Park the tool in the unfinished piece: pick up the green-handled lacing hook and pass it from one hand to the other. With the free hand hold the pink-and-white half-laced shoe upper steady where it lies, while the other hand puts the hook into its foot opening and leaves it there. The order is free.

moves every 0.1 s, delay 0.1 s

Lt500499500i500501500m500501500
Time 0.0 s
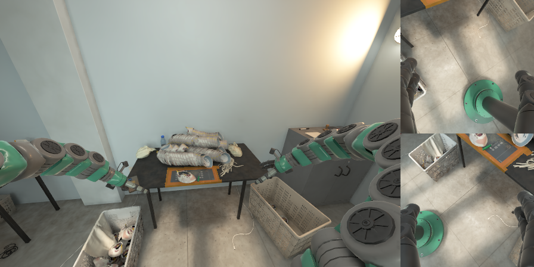C524 R578617384441574532553506584126t500425646i512574647m488574647e605535308 L421631373543584533585475453126t500575645i512426647m488426647e393541295

R497502502t500506500i500494500m500494500 L502501502500501500500t500494500i500506500m500506500
R493505506t500512500i500489500m500489500 L505502506501502501500t500488500i500512500m500512500
R485512513501500499500t500511500i500489500m500489500 L510504514503503501500t500489500i500511500m500511500
R476518520501500497500t500509499i500490499m500490499 L516506522505505502500t500491500i500511500m500511500
R469523526501500497500t500507500i500489500m500489500 L521507528507506503500t500493500i500511500m500511500
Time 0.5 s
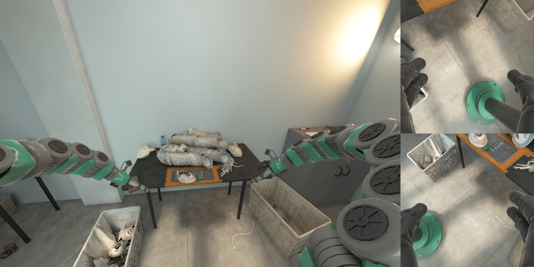C524 R571622390443575532553504585106t500438646i512560647m488560647e601537314 L426633378544583534583478448105t500562646i512440647m488440647e395543300

R465525530502501497500t500506500i500489500m500489500 L523508532508507503500t500494500i500511500m500511500
R463527531502501496500t500506500i500488500m500488500 L523508534509507503500t500494500i500511500m500511500
R463528531502501496500t500506500i500489500m500489500 L524509534509507503500t500494500i500511500m500511500
R463529531502501497500t500507500i500489500m500489500 L525509533509507503500t500493500i500511500m500511500
R463529530503501497500t500508500i500489500m500489500 L525509533510507503500t500492500i500510500m500510500
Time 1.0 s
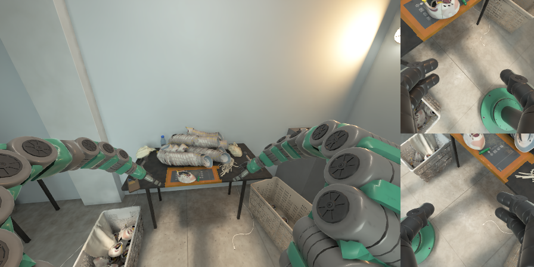C524 R554635405447578534554500584081t500447646i512545647m488545647e592542328 L437637394544581538576489436081t500553646i512455647m488455647e400547312

R463528531505501497500t500509500i500495500m500495500 L524508534511507502500t500491500i500505500m500505500
R462528530505501497500t500509500i500495500m500495500 L524508534511507502500t500491500i500503500m500503500
R462529530506502497500t500509500 L524509534511506502500t500491500
R463529530507502497500t500499500 L524510533512506502500t500498499i500505499m500505499
R463528530508501497500t500508499i500491499m500491499 L524509533514505502500t500487498i500513498m500513498
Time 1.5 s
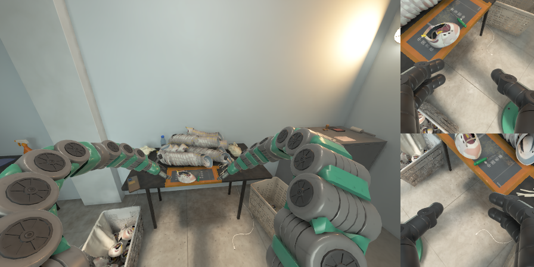C524 R534650422451577540554491584060t500459646i512536647m488536647e579553346 L450642413546576546567504426061t500540646i512462647m488462647e408557325

R463529530508501497500t500503500i500499500m500499500 L524508534514505502500t500498500i500501500m500501500
R465528530508502497500t500508499i500496499m500496499 L524508534515505501500i500496500m500496500
R467527529508502497500t500501500i500504500m500504500 L525510533515505501500i500493501m500493501
R469527529508502497500 L525510533516505501500t500502500
R473526530507502498500 L524509534516504501500e520533514
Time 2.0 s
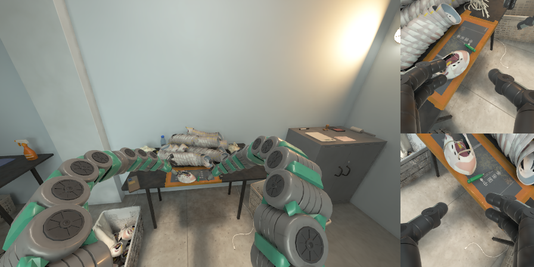C524 R515665438455574550554478581051t500465645i512533646m488533646e565568360 L464646431550564558558525422057t500538646i512464647m488464647e415571335

R476525529506501498500 L524511533516504501500e525533515
R481526528506501498500 L523512533516504501500e528533516
R486524527505502499500 L522510532516504501500e529531517
R490522524504501499500 L521510529515503500500e529529517
R494517521 L516506524513502500500e525525513
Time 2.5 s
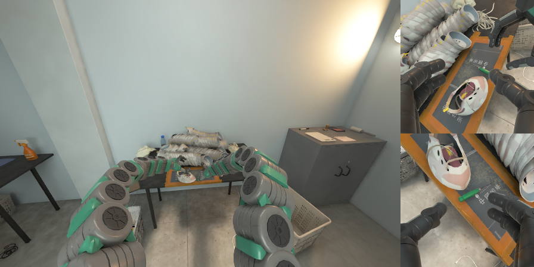C524 R504678453458571556554470578055t500464645i512535646m488535646e552585370 L477651449556547568550546427058t500538646i512463647m488463647e429588345

R496511514503501499500 L510504516509501501500e518518508
R498506508 L506501509505500500500e510510503
Le505505501
L500500501501500500500
hold
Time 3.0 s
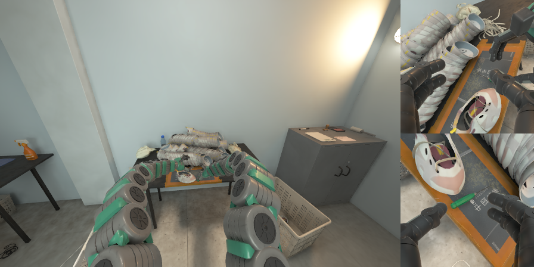C524 R502682458459570559554467577055t500464645i512535646m488535646e547593372 L481653455557540572548554431058t500538646i512463647m488463647e438595349

hold
R500502501
R499504504
R497509508
R495515513
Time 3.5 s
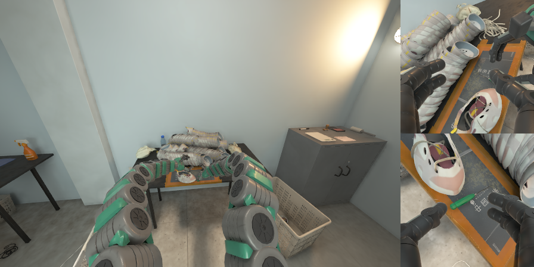C524 R502684460459570559554467577055t500464645i512535646m488535646e546594373 L481653455557540572548554431058t500538646i512463647m488463647e438596349

R493518518
R492520519500501500500
R494519516
R496518510
R500513507502501500500
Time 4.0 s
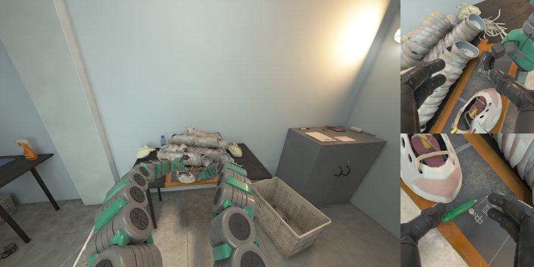C524 R499694468459570558555468578055t500464645i512535646m488535646e535606377 L481653455557540572548554431058t500538646i512463647m488463647e438596349

R504510504503500501500e498514499
R508505505504499502500e504512499
R511502507504499502500e505513498
R511502508505499502500e503515498
R510502509505499503500t500498500e502516499 L500500500
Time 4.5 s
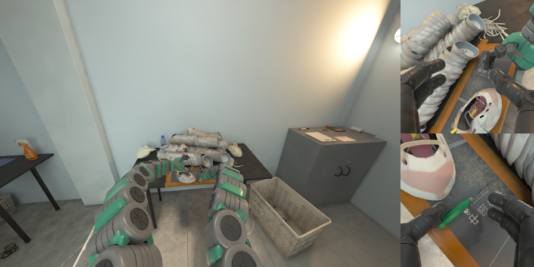C524 R502697471455566561555466577054t500465645i512535646m488535646e534613378 L481653455557540572548554431058t500538646i512463647m488463647e438596349

R504499507506498503500e500515497
R499494504507499503500e499511494
R495490500508499504500e501504492
R491488497507499504500e503499492
R493490497505499503500e504497495
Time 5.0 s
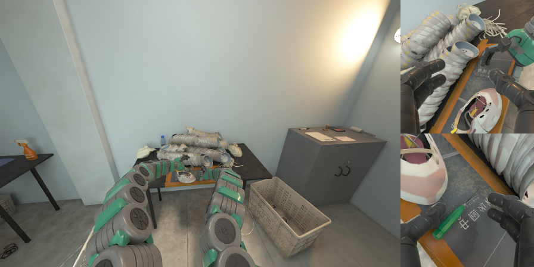C524 R502694473450555567556461574055t500463645i512535646m488535646e535619375 L481653455557540572548554431058t500538646i512463647m488463647e438596349

R493494497503499502500t500501500e503497498
R496497498
hold
R500499500
hold
hold
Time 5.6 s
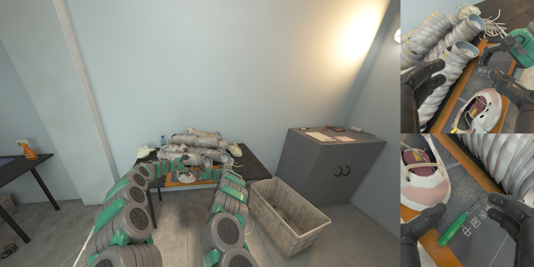C524 R499691472448551568556460573055t500464645i512535646m488535646e536617374 L481653455557540572548554431058t500538646i512463647m488463647e438596349

R500500500501501500500t500506500i500494500m500494500
R500501500501503500500t500511500i500488500m500488500
R499501500501506500500t500512500i500488500m500488500
R500502500501511501500t500511500i500489500m500489500
R500502500501513501500t500509498i500494499m500494499
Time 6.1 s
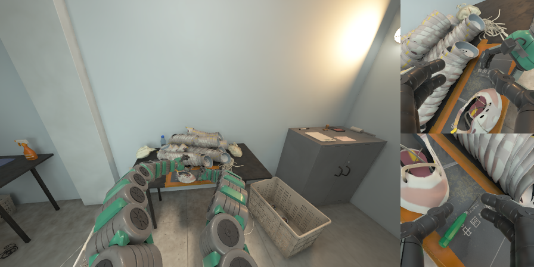C524 R499692472452550572561459568033t500475645i512525646m488525646e535617372 L481653455557540572548554431058t500538646i512463647m488463647e438596349

R499503499501513500500t500501500i500499500m500499500
R499504498501512500500t500503499i500497499m500497499
R500504499501512500500t500513496i500489497m500489497
R499503500501511500500t500499500i500501500m500501500
R499504500500511500500t500507498i500494499m500494499
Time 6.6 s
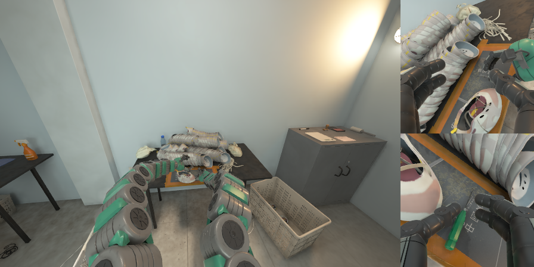C524 R499694472471547583576458550012t500486643i512515645m488515645e529617369 L481653455557540572548554431058t500538646i512463647m488463647e438596349

R500507500500510500500t500494503i500504502m500504502
R500511501500507500500e485508501
R500510502501504500500e490507504
R500508502e495505505
R500506502e498503505
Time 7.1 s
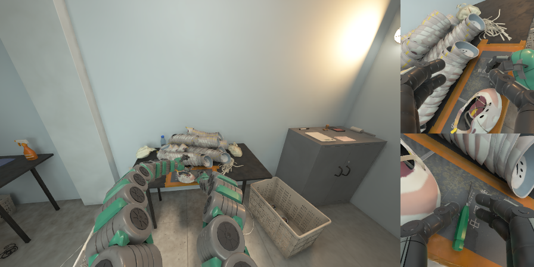C524 R499698472480547586581458541021t500481645i512519646m488519646e523619370 L481653455557540572548554431058t500538646i512463647m488463647e438596349

R501505501e500501504
hold
hold
Rt500502500i500497500m500497500
R500503499t500505500i500495500m500495500
Ri500495500m500495500
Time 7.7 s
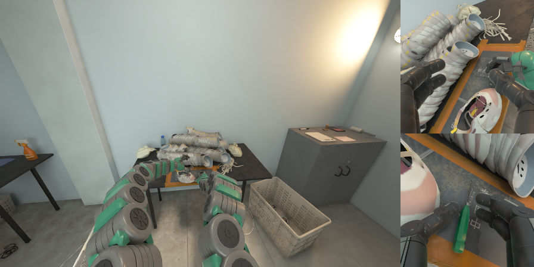C524 R499699473481546586581458541020t500482645i512519647m488519647e523620371 L481653455557540572548554431058t500538646i512463647m488463647e438596349

Rt500504500i500495500m500495500e501498503
Rt500504500i500495500m500495500
Rt500504500i500495500m500495500
Rt500499501i500495500m500500499
Rt500498500i500495500m500500499
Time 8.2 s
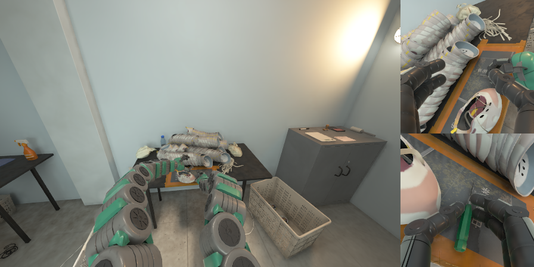C524 R499700472481547586581458541007t500488645i512511647m488513647e524619372 L481653455557540572548554431058t500538646i512463647m488463647e438596349

Ri500495500
Rt500503499i500499499m500497499
Rt500505499i500499499m500495499
R500501500
R500502500t500503499m500496499
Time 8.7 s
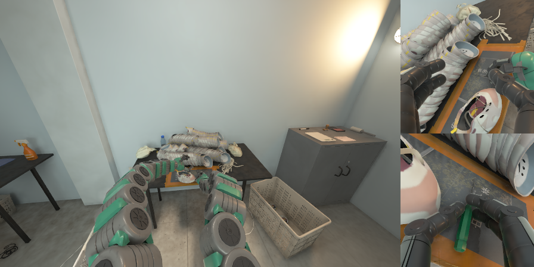C524 R499700472481547586581458541004t500489645i512506646m488513647e524619372 L481653455557540572548554431058t500538646i512463647m488463647e438596349

R500502500
R500502500t500501500
hold
hold
Rt500501499m500494498
Rt500502499
hold
R500502500
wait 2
R500499499 Lt500494500i500506500m500506500
R501494498e505493500 L501501500t500489500i500511500m500511500e498498502
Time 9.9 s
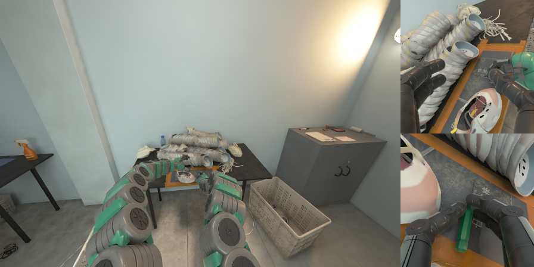C524 R499700472480546586581458541003t500490645i512506646m488514647e523620372 L481653455557540572548554431058t500538646i512463647m488463647e438596349

R501485497e510485499 L502501501t500488500i500512500m500512500e498497504
R501478496499500502500e516479498 L502501502t500488500i500513500m500513500e499498504
R500473496497501511500e524473502 L502502502t500496499i500503499m500503499e500499504
R500472497494501519500e529472505 L503503502t500485495i500511497m500511497e501499504
R499479499492501524500 L504503502t500496500i500504500m500504500e502500505
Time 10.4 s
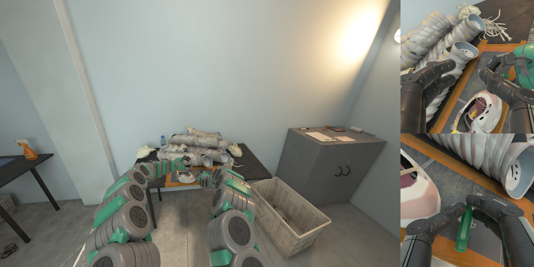C524 R500691471479547586584464541003t500489645i512506646m488513647e530612372 L481653456557540572548554431029t500524646i512477647m488477647e437595351

R500484502492502526500 L503502502t500491497i500508498m500508498e501500504
R499489501491501527500 L502502502t500503502i500500501m500500501e501499504
R498490501491501527500 L503502502499500500500t500495499i500505499m500505499
R498490501491501528500 L503502502t500504502i500497501m500497501
R498489501491501530500 L502502503i500498501m500498501e501500504
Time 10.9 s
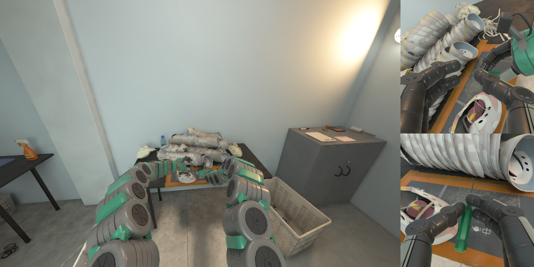C524 R498683471460545580591512539003t500489645i512506646m488513647e541603377 L483655457557540571548554431015t500516644i512484646m488484646e438595353

R498490501490502530500 L503503503e501501505
R498490501488503529500 L503503502
R497490502485504527500 L502502503
R497492502481504523500 L503502503500500499500
R498494502479505517500 L503503502
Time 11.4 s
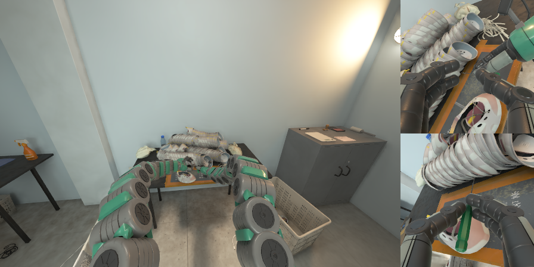C524 R496677471444536574573563525003t500489645i512506646m488513647e547603382 L485656458557540571548554431020t500519645i512482646m488482646e440595355

R498495502478505512500 L503503501
R497495502478504510500t500501500m500495498 L503503501
R497496502479504509500 L503502502
R498495502480505508500 L502502502
R498496501480505508500 L502502501
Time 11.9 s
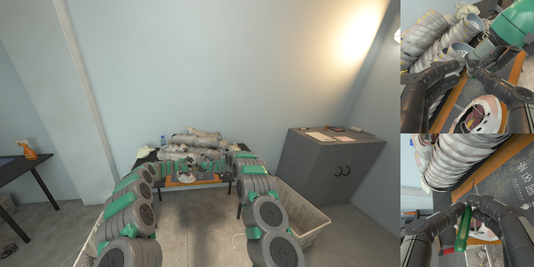C524 R495675472440550562557582490004t500489645i512506646m488513647e545595385 L486657460558540571549553431020t500519645i512482646m488482646e442597356

R497496501479504509500 L503502501
R497495502478504509500 L503502502499501500500
R498496503478505509500 L503502502
R498495503478505510500 L503501502500500500500
R499495503480505510500t500503499 L503501502
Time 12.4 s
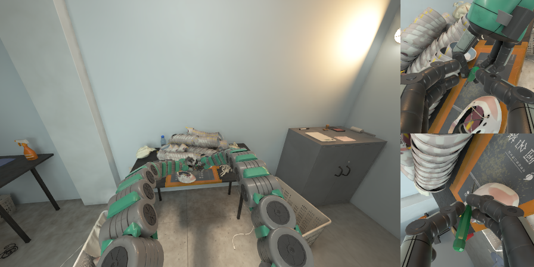C524 R493673473435563543541576450004t500489646i512506646m488513647e547596390 L488659461558541570548553430020t500519645i512482646m488482646e444598357

R500498502485504507500t500504498 L502501501
R500499501491502504500i500499499m500495498
Rt500503499m500495499
R501500501
Rt500502500i500501501
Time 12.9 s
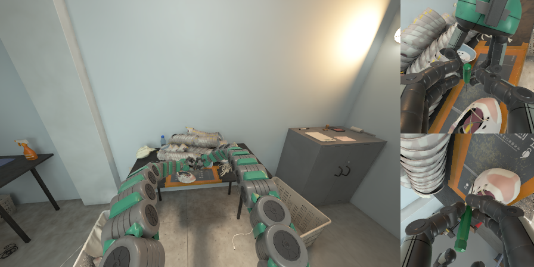C524 R493672473432565533533568434003t500489645i512505645m488513647e550600393 L488659461558540571548553430020t500519645i512482646m488482646e444599357

Rm500495498
L500501501500501500500
L501502503499502501500
L501503505498504502500
L502506508498507503500
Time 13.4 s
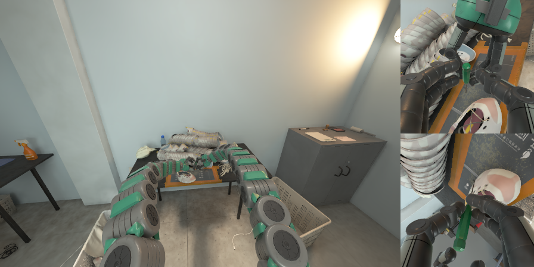C524 R493672473432565533533568434004t500489646i512506646m488513647e550600393 L489659462559541570547553429020t500519645i512482646m488482646e444599358

R500500500 L502509509497508503500
L503509507498506502500
L503507506499503501500
L504506505
L503504504500501500500
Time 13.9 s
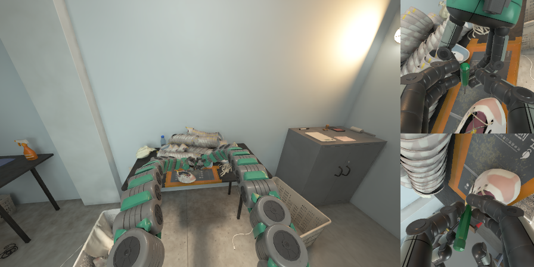C524 R493672473432565533533568434004t500489646i512506646m488513647e550600393 L490663466564547561536552422020t500519645i512482646m488482646e446604366

L502503503
hold
R500500500
hold
hold
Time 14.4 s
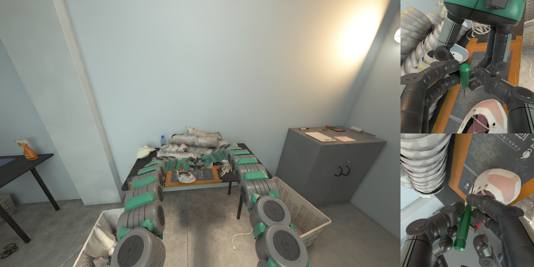C524 R493672473432565533533568434004t500489646i512506646m488513647e550600393 L491664467565547560536552422020t500519645i512482646m488482646e447605367

Lt500496500i500505500m500505500
hold
Lt500496500i500505500m500505500
Lt500496500i500505500m500505500
Lt500496500i500505500m500505500
Lt500500501i500501500m500501500
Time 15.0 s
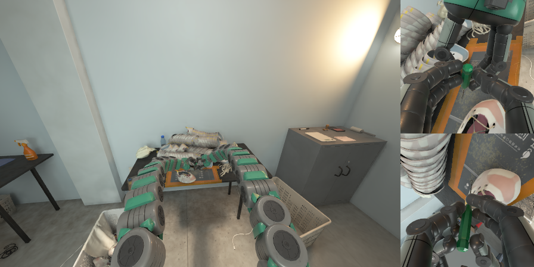C524 R493672473432565533533568434004t500489646i512506646m488513647e550600393 L491664467564547561536552422011t500515645i512487647m488487647e447605367

Lt500497498i500503498m500502498
Lt500494497i500505498m500504498
hold
Lt500494498i500505498m500505499
hold
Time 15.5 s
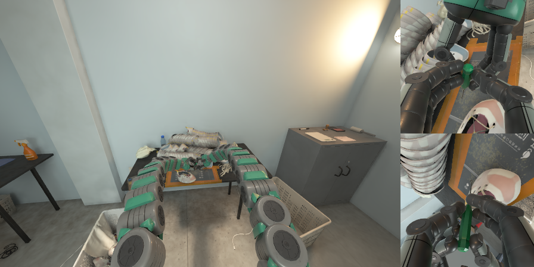C524 R493672473432565533533568434004t500489646i512506646m488513647e550600393 L491664467564547561536552422009t500514645i512488647m488488646e447605367

hold
Rt500501499m500497499
Rt500501500m500499500
Rt500499500i500501500m500501500
Rt500498500i500502500m500502500
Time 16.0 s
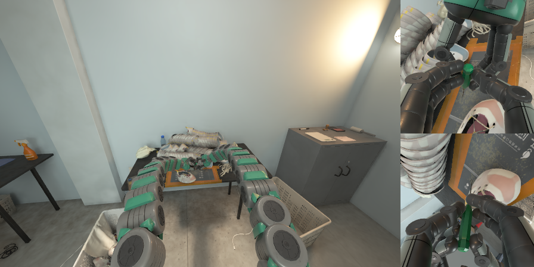C524 R493672473432565533533568434004t500489646i512506646m488514647e550600393 L491664467564547561536552422008t500514645i512488646m488489647e447605367

Rt500497500i500503500m500502500
Rt500497500i500504500m500503500
Rt500492500i500511500m500507499
Rm500504499
Rt500496500m500501500
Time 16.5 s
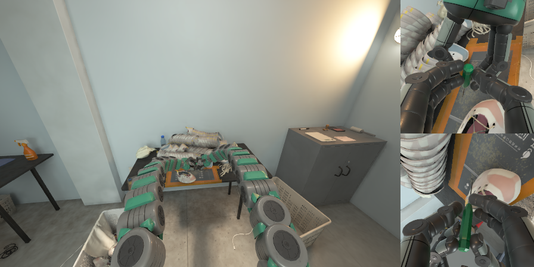C524 R493672473432565533533568434014t500484646i512511646m488518647e550600393 L491664467564547560536552422008t500514645i512488646m488489647e447605367

Rm500499500
hold
hold
L498500500
R502500500 L496498500
R504500500 L491496499500499500500
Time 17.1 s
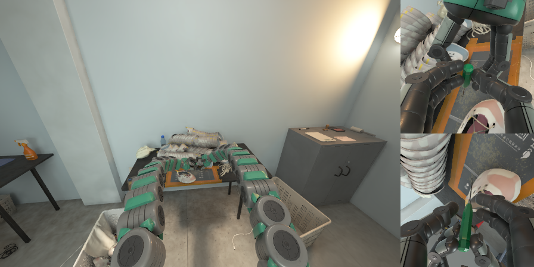C524 R493672473432565533533568434022t500480646i512519646m488519647e550600393 L491664467564547560536552422008t500514645i512488646m488489647e447605367

R507499499 L485493497500497500500
R507500498504496498500 L480491497499491498500
R505502496512489494500 L480490496497481496500
R501504494517484490500 L482491496495474495500
R497504493519483489500 L485492496495472495500
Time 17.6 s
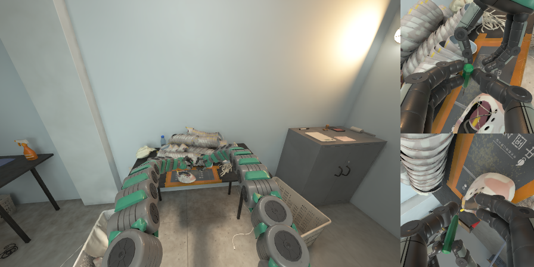C524 R496673472432565533543572446022t500480646i512519646m488519647e552599392 L481660465553546571553548430008t500514645i512488646m488489647e443596359

R494504493519482489500 L488493497495472495500
R495504493518482489500 L489493497495472495500
R494505493518482489500 L488494497495471496500
R495505493519483489500 L488495497494470496500
R495506493519483489500 L488495497494471495500
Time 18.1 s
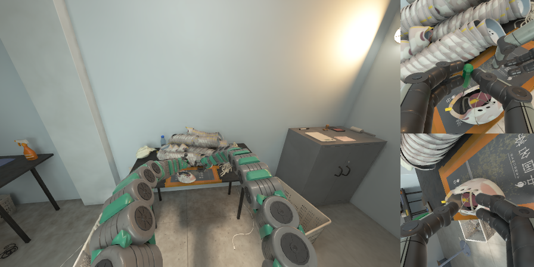C524 R493675469434567534567573487022t500480646i512519646m488519647e549598390 L474657464521548585583536458008t500514645i512488646m488489647e450592351

R495505494518482489500 L488493498496471495500e534487500
R495505494518482489500e494499496 L487493499497470494500
R495505493518482489500 L486493499499471492500
R494504492517482489500 L485496498501472490500
R495504492517482489500 L485498498504473488500i500503499m500504498
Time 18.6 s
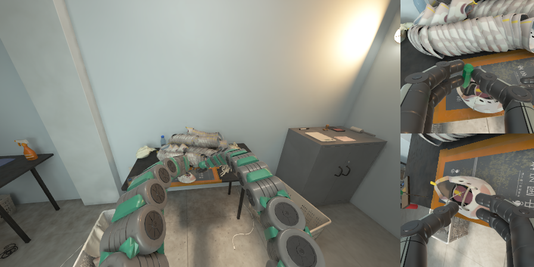C524 R491678465436568536577554534022t500480646i512519646m488519647e546597387 L466655462484555582597522504008t500514645i512488646m488489647e466587350

R496504493518482489500 L486501498506475486500
R496504493518481489500 L485502498509476485500e519513499
R495503493517481488500 L484501499511477484500e513511501
R495503493517482489500 L485503498512478484500e510509502
R496503494517483490500 L485504498511479484500
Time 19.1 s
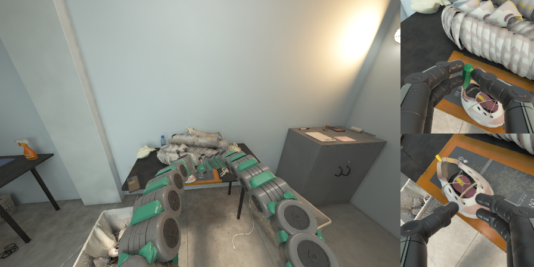C524 R488680461438569537566520572022t500480646i512519646m488519647e544599383 L458655461464553577588493547008t500514645i512488646m488489646e475592351

R496504493516483490500 L485504498510480485500
R496503494513486492500 L488502499508484488500
R498502496509491495500e500503495 L493499500506489492500
R499501498505495497500e498500498 L496500500504493496500
Re499500500
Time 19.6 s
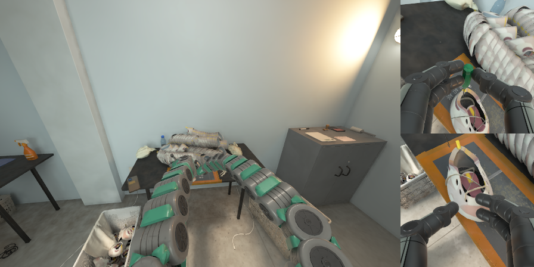C524 R486682458440570539544489589022t500480646i512519646m488519647e545602378 L450657460452551572563463568008t500514645i512488646m488489646e480597352

R499499500501499500500
R500500500 L500500500500500500500
hold
R500501501
R499503502
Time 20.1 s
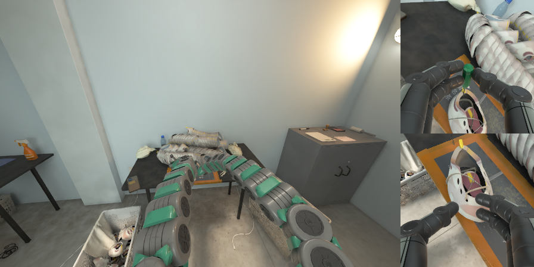C524 R486682458439569539543487589022t500480646i512519646m488519647e545603378 L450657460452551571562462569008t500514645i512488646m488489646e481597352

R497508502
R494513504
R494517505
R494519505
R495518504
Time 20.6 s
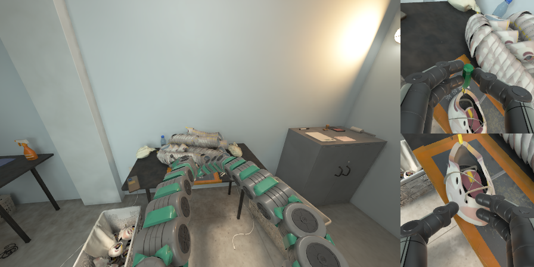C524 R484687459439569539543488590022t500480646i512519646m488519647e544607381 L450657460452551571562463569008t500514645i512488646m488489646e481597352

R498515502
R501514500
R501513499
R501512499
R501510500
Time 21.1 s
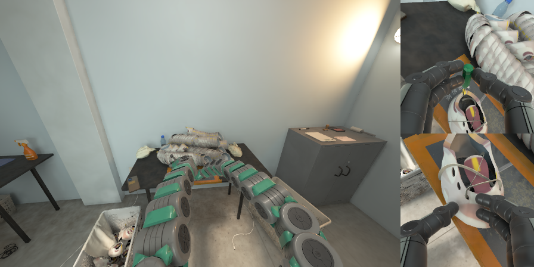C524 R483695460439569539543488589022t500480646i512519646m488519647e544614383 L450657460452551571562463569008t500514645i512488646m488489646e481597352

R501508500
R501506500
Lt500493497m500503499
R501502500
hold
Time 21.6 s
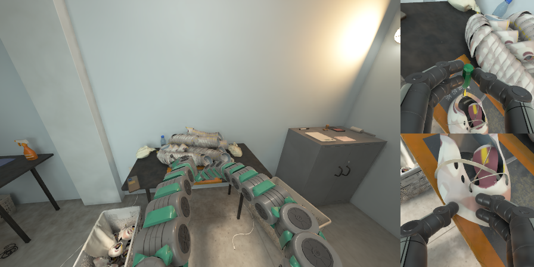C524 R483699460439569539543487589022t500480646i512519646m488519646e545616383 L450657460452551571562463569008t500514645i512488646m488489646e481597352

hold
L502503500500499500500
L505506499501497499500
L508512499501494499500
L510517500501492499500
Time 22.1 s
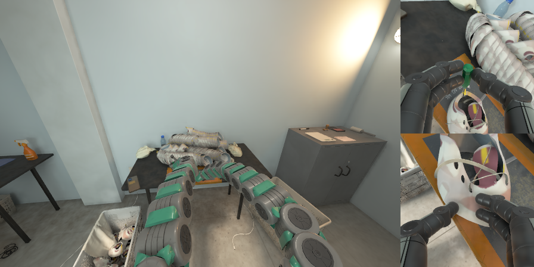C524 R483699460439569539543487589022t500480646i512519646m488519646e545616383 L451659460450551570560462570008t500513645i512488646m488489646e485600353

L510520503500493499500
L509523505499494499500
L507523505500494497500
L504522503502494494500
L501521501505494490500
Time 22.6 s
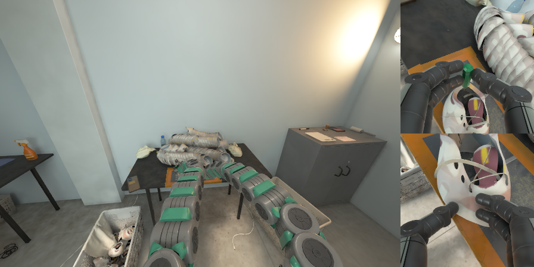C524 R483699460439569539543487589022t500480646i512519646m488519646e545616383 L456669461444552564550460577008t500513645i512488646m488489646e492608358

Rm500501501 L499518499507493486500
L498516498508492484500
L500515499509493483500
L501514501509494484500
L502513502508495485500
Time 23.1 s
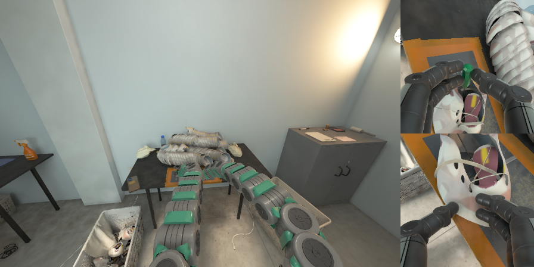C524 R483699460439569539543487589022t500480646i512519646m488519646e545616383 L456680461450558564524438575008t500513645i512488646m488489646e490614358

L502513501507496486500
L502511501507497487500
L502507501505498490500
L500505501503498494500
hold
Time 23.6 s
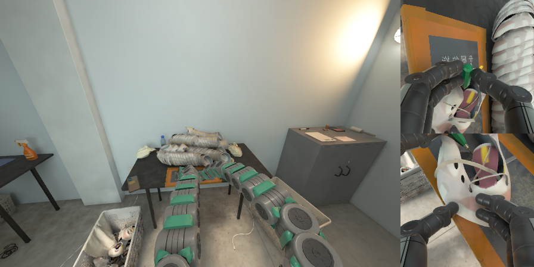C524 R483699460439569539543487589022t500480646i512519646m488519646e545616383 L457685462458561568505427569008t500513645i512488646m488489646e487617357

Lt500495498i500505498m500504498
hold
hold
Rm500502501 L500500500t500497499i500502499m500502499
Lt500506500i500493500m500492500
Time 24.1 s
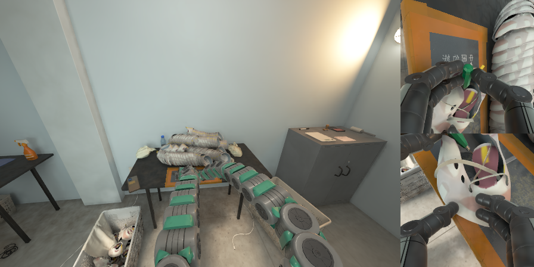C524 R483699460439569539543487589022t500480646i512519646m488519646e545616383 L457686462459561568503426568008t500514645i512488646m488489646e487617357

Lt500517501i500483501m500482501
Lt500519501i500480501m500480501
Lt500514500i500485500
hold
hold
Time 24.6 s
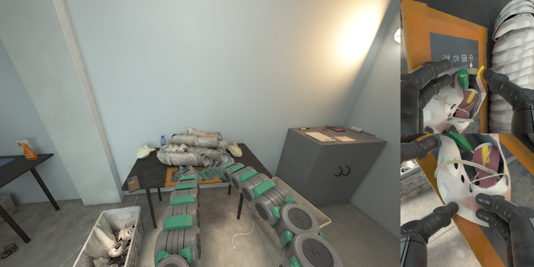C524 R483699460439569539543487589022t500480646i512519646m488519646e545616383 L457686462459561568503426568044t500532646i512470647m488470647e487617357

Li500499500
hold
hold
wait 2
L500500499
L500499498e501501496
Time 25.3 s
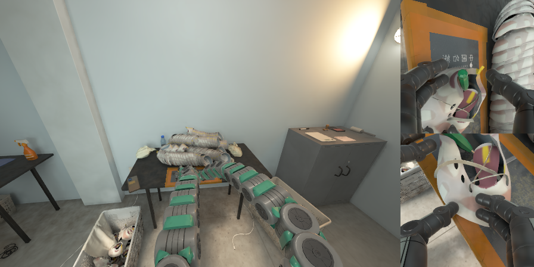C524 R483699460439569539543487589022t500480646i512519646m488519647e545616383 L457686462459561568503426568049t500534645i512467647m488467647e487617357

L500496496e501499494
L500494492e501496491
L499491489e499491488
Rm500503501 L498488487e496486488
R500501500 L493484487e489480488
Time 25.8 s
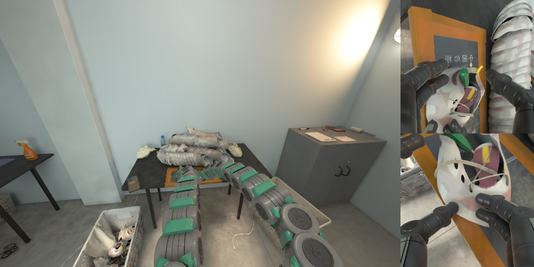C524 R483699460439569539543487589022t500480646i512519646m488519646e545616383 L457682457459561568503426568049t500534645i512467647m488467647e487613352

R501500499 L488478488e482474490
R502497499 L483476489e475471492
R503493498 L481476491e469469494
R505489497m500500501 L482476492e466469497
R508485496 L481475492e464469497
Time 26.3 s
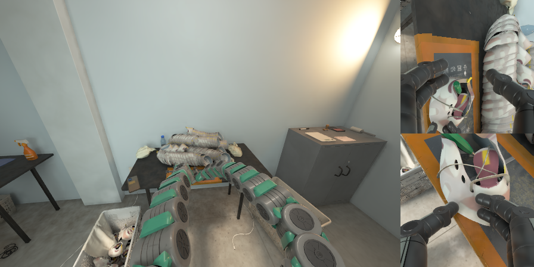C524 R485697459439569539543487589023t500480646i512519646m488521647e546615382 L450671452459560569503426567049t500534645i512467647m488467647e477602348

R512482494m500499500 L482477493499500499500e466472497
R521479492m500498499e506476490 L485482495e473479498
R527477491e504470490 L491490497e483486499
R528475492e502468491 L496494499e492492500
R525479492e500471494 Le497497501
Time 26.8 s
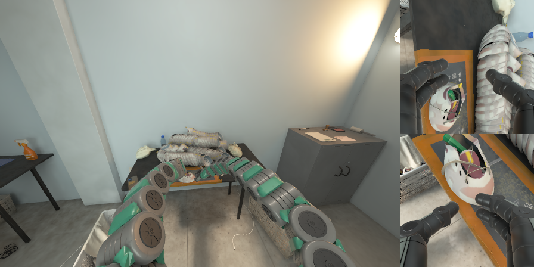C524 R497685455440569540544487589022t500480646i512519646m488519647e549601376 L443662449460561568503426567049t500534645i512467647m488467647e462590346

R517484494
R510490497
R504495499
hold
hold
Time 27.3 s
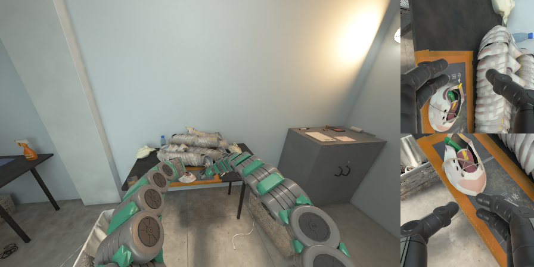C524 R502680453439569539543487589022t500480646i512519646m488519647e549596374 L443662449460561568503426568049t500534645i512467647m488467647e462590346

hold
hold
hold
hold
hold
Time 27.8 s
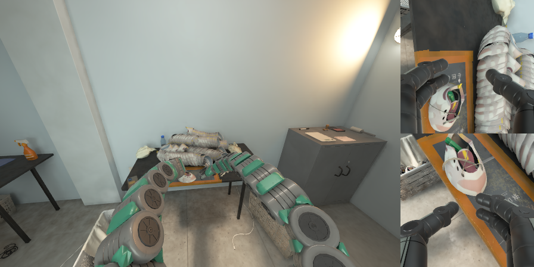C524 R502680453439569539543487589022t500480646i512519646m488519647e549595374 L442662449460561568503426568049t500534645i512467647m488467647e462590346

hold
hold
hold
hold
hold
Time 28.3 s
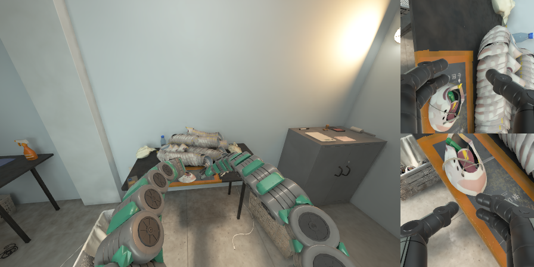C524 R502680453439569539543487589022t500480646i512519646m488519647e549595374 L443662449460561568503426568049t500534645i512467647m488467647e462590346

hold
hold
hold
hold
hold
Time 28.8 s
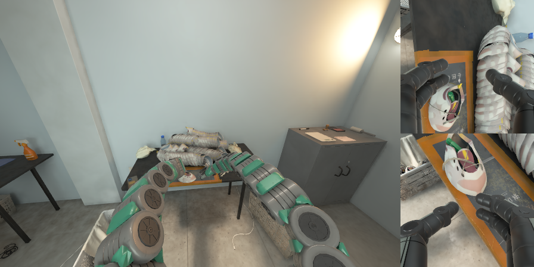C524 R502680453439569539543487589022t500480646i512519646m488519647e549595374 L443662449460561568503426568049t500534645i512467647m488467647e462590346

hold
hold
hold
hold
hold
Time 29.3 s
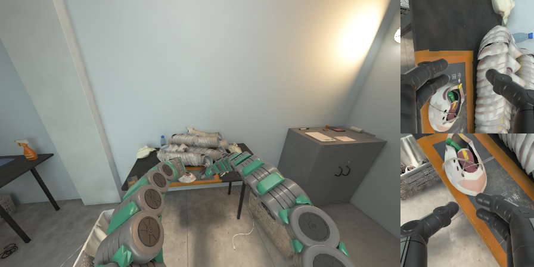C524 R502680453439569539543487589022t500480646i512519646m488519647e549595374 L443662449460561568503426568049t500534645i512467647m488467647e462590346

hold
hold
hold
hold
hold
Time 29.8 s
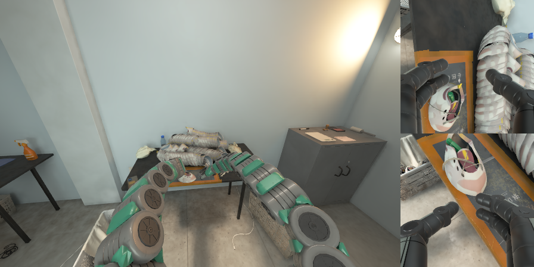C524 R502680453439569539543487589022t500480646i512519646m488519647e549595374 L443662449460561568503426568049t500534645i512467647m488467647e462590346

done
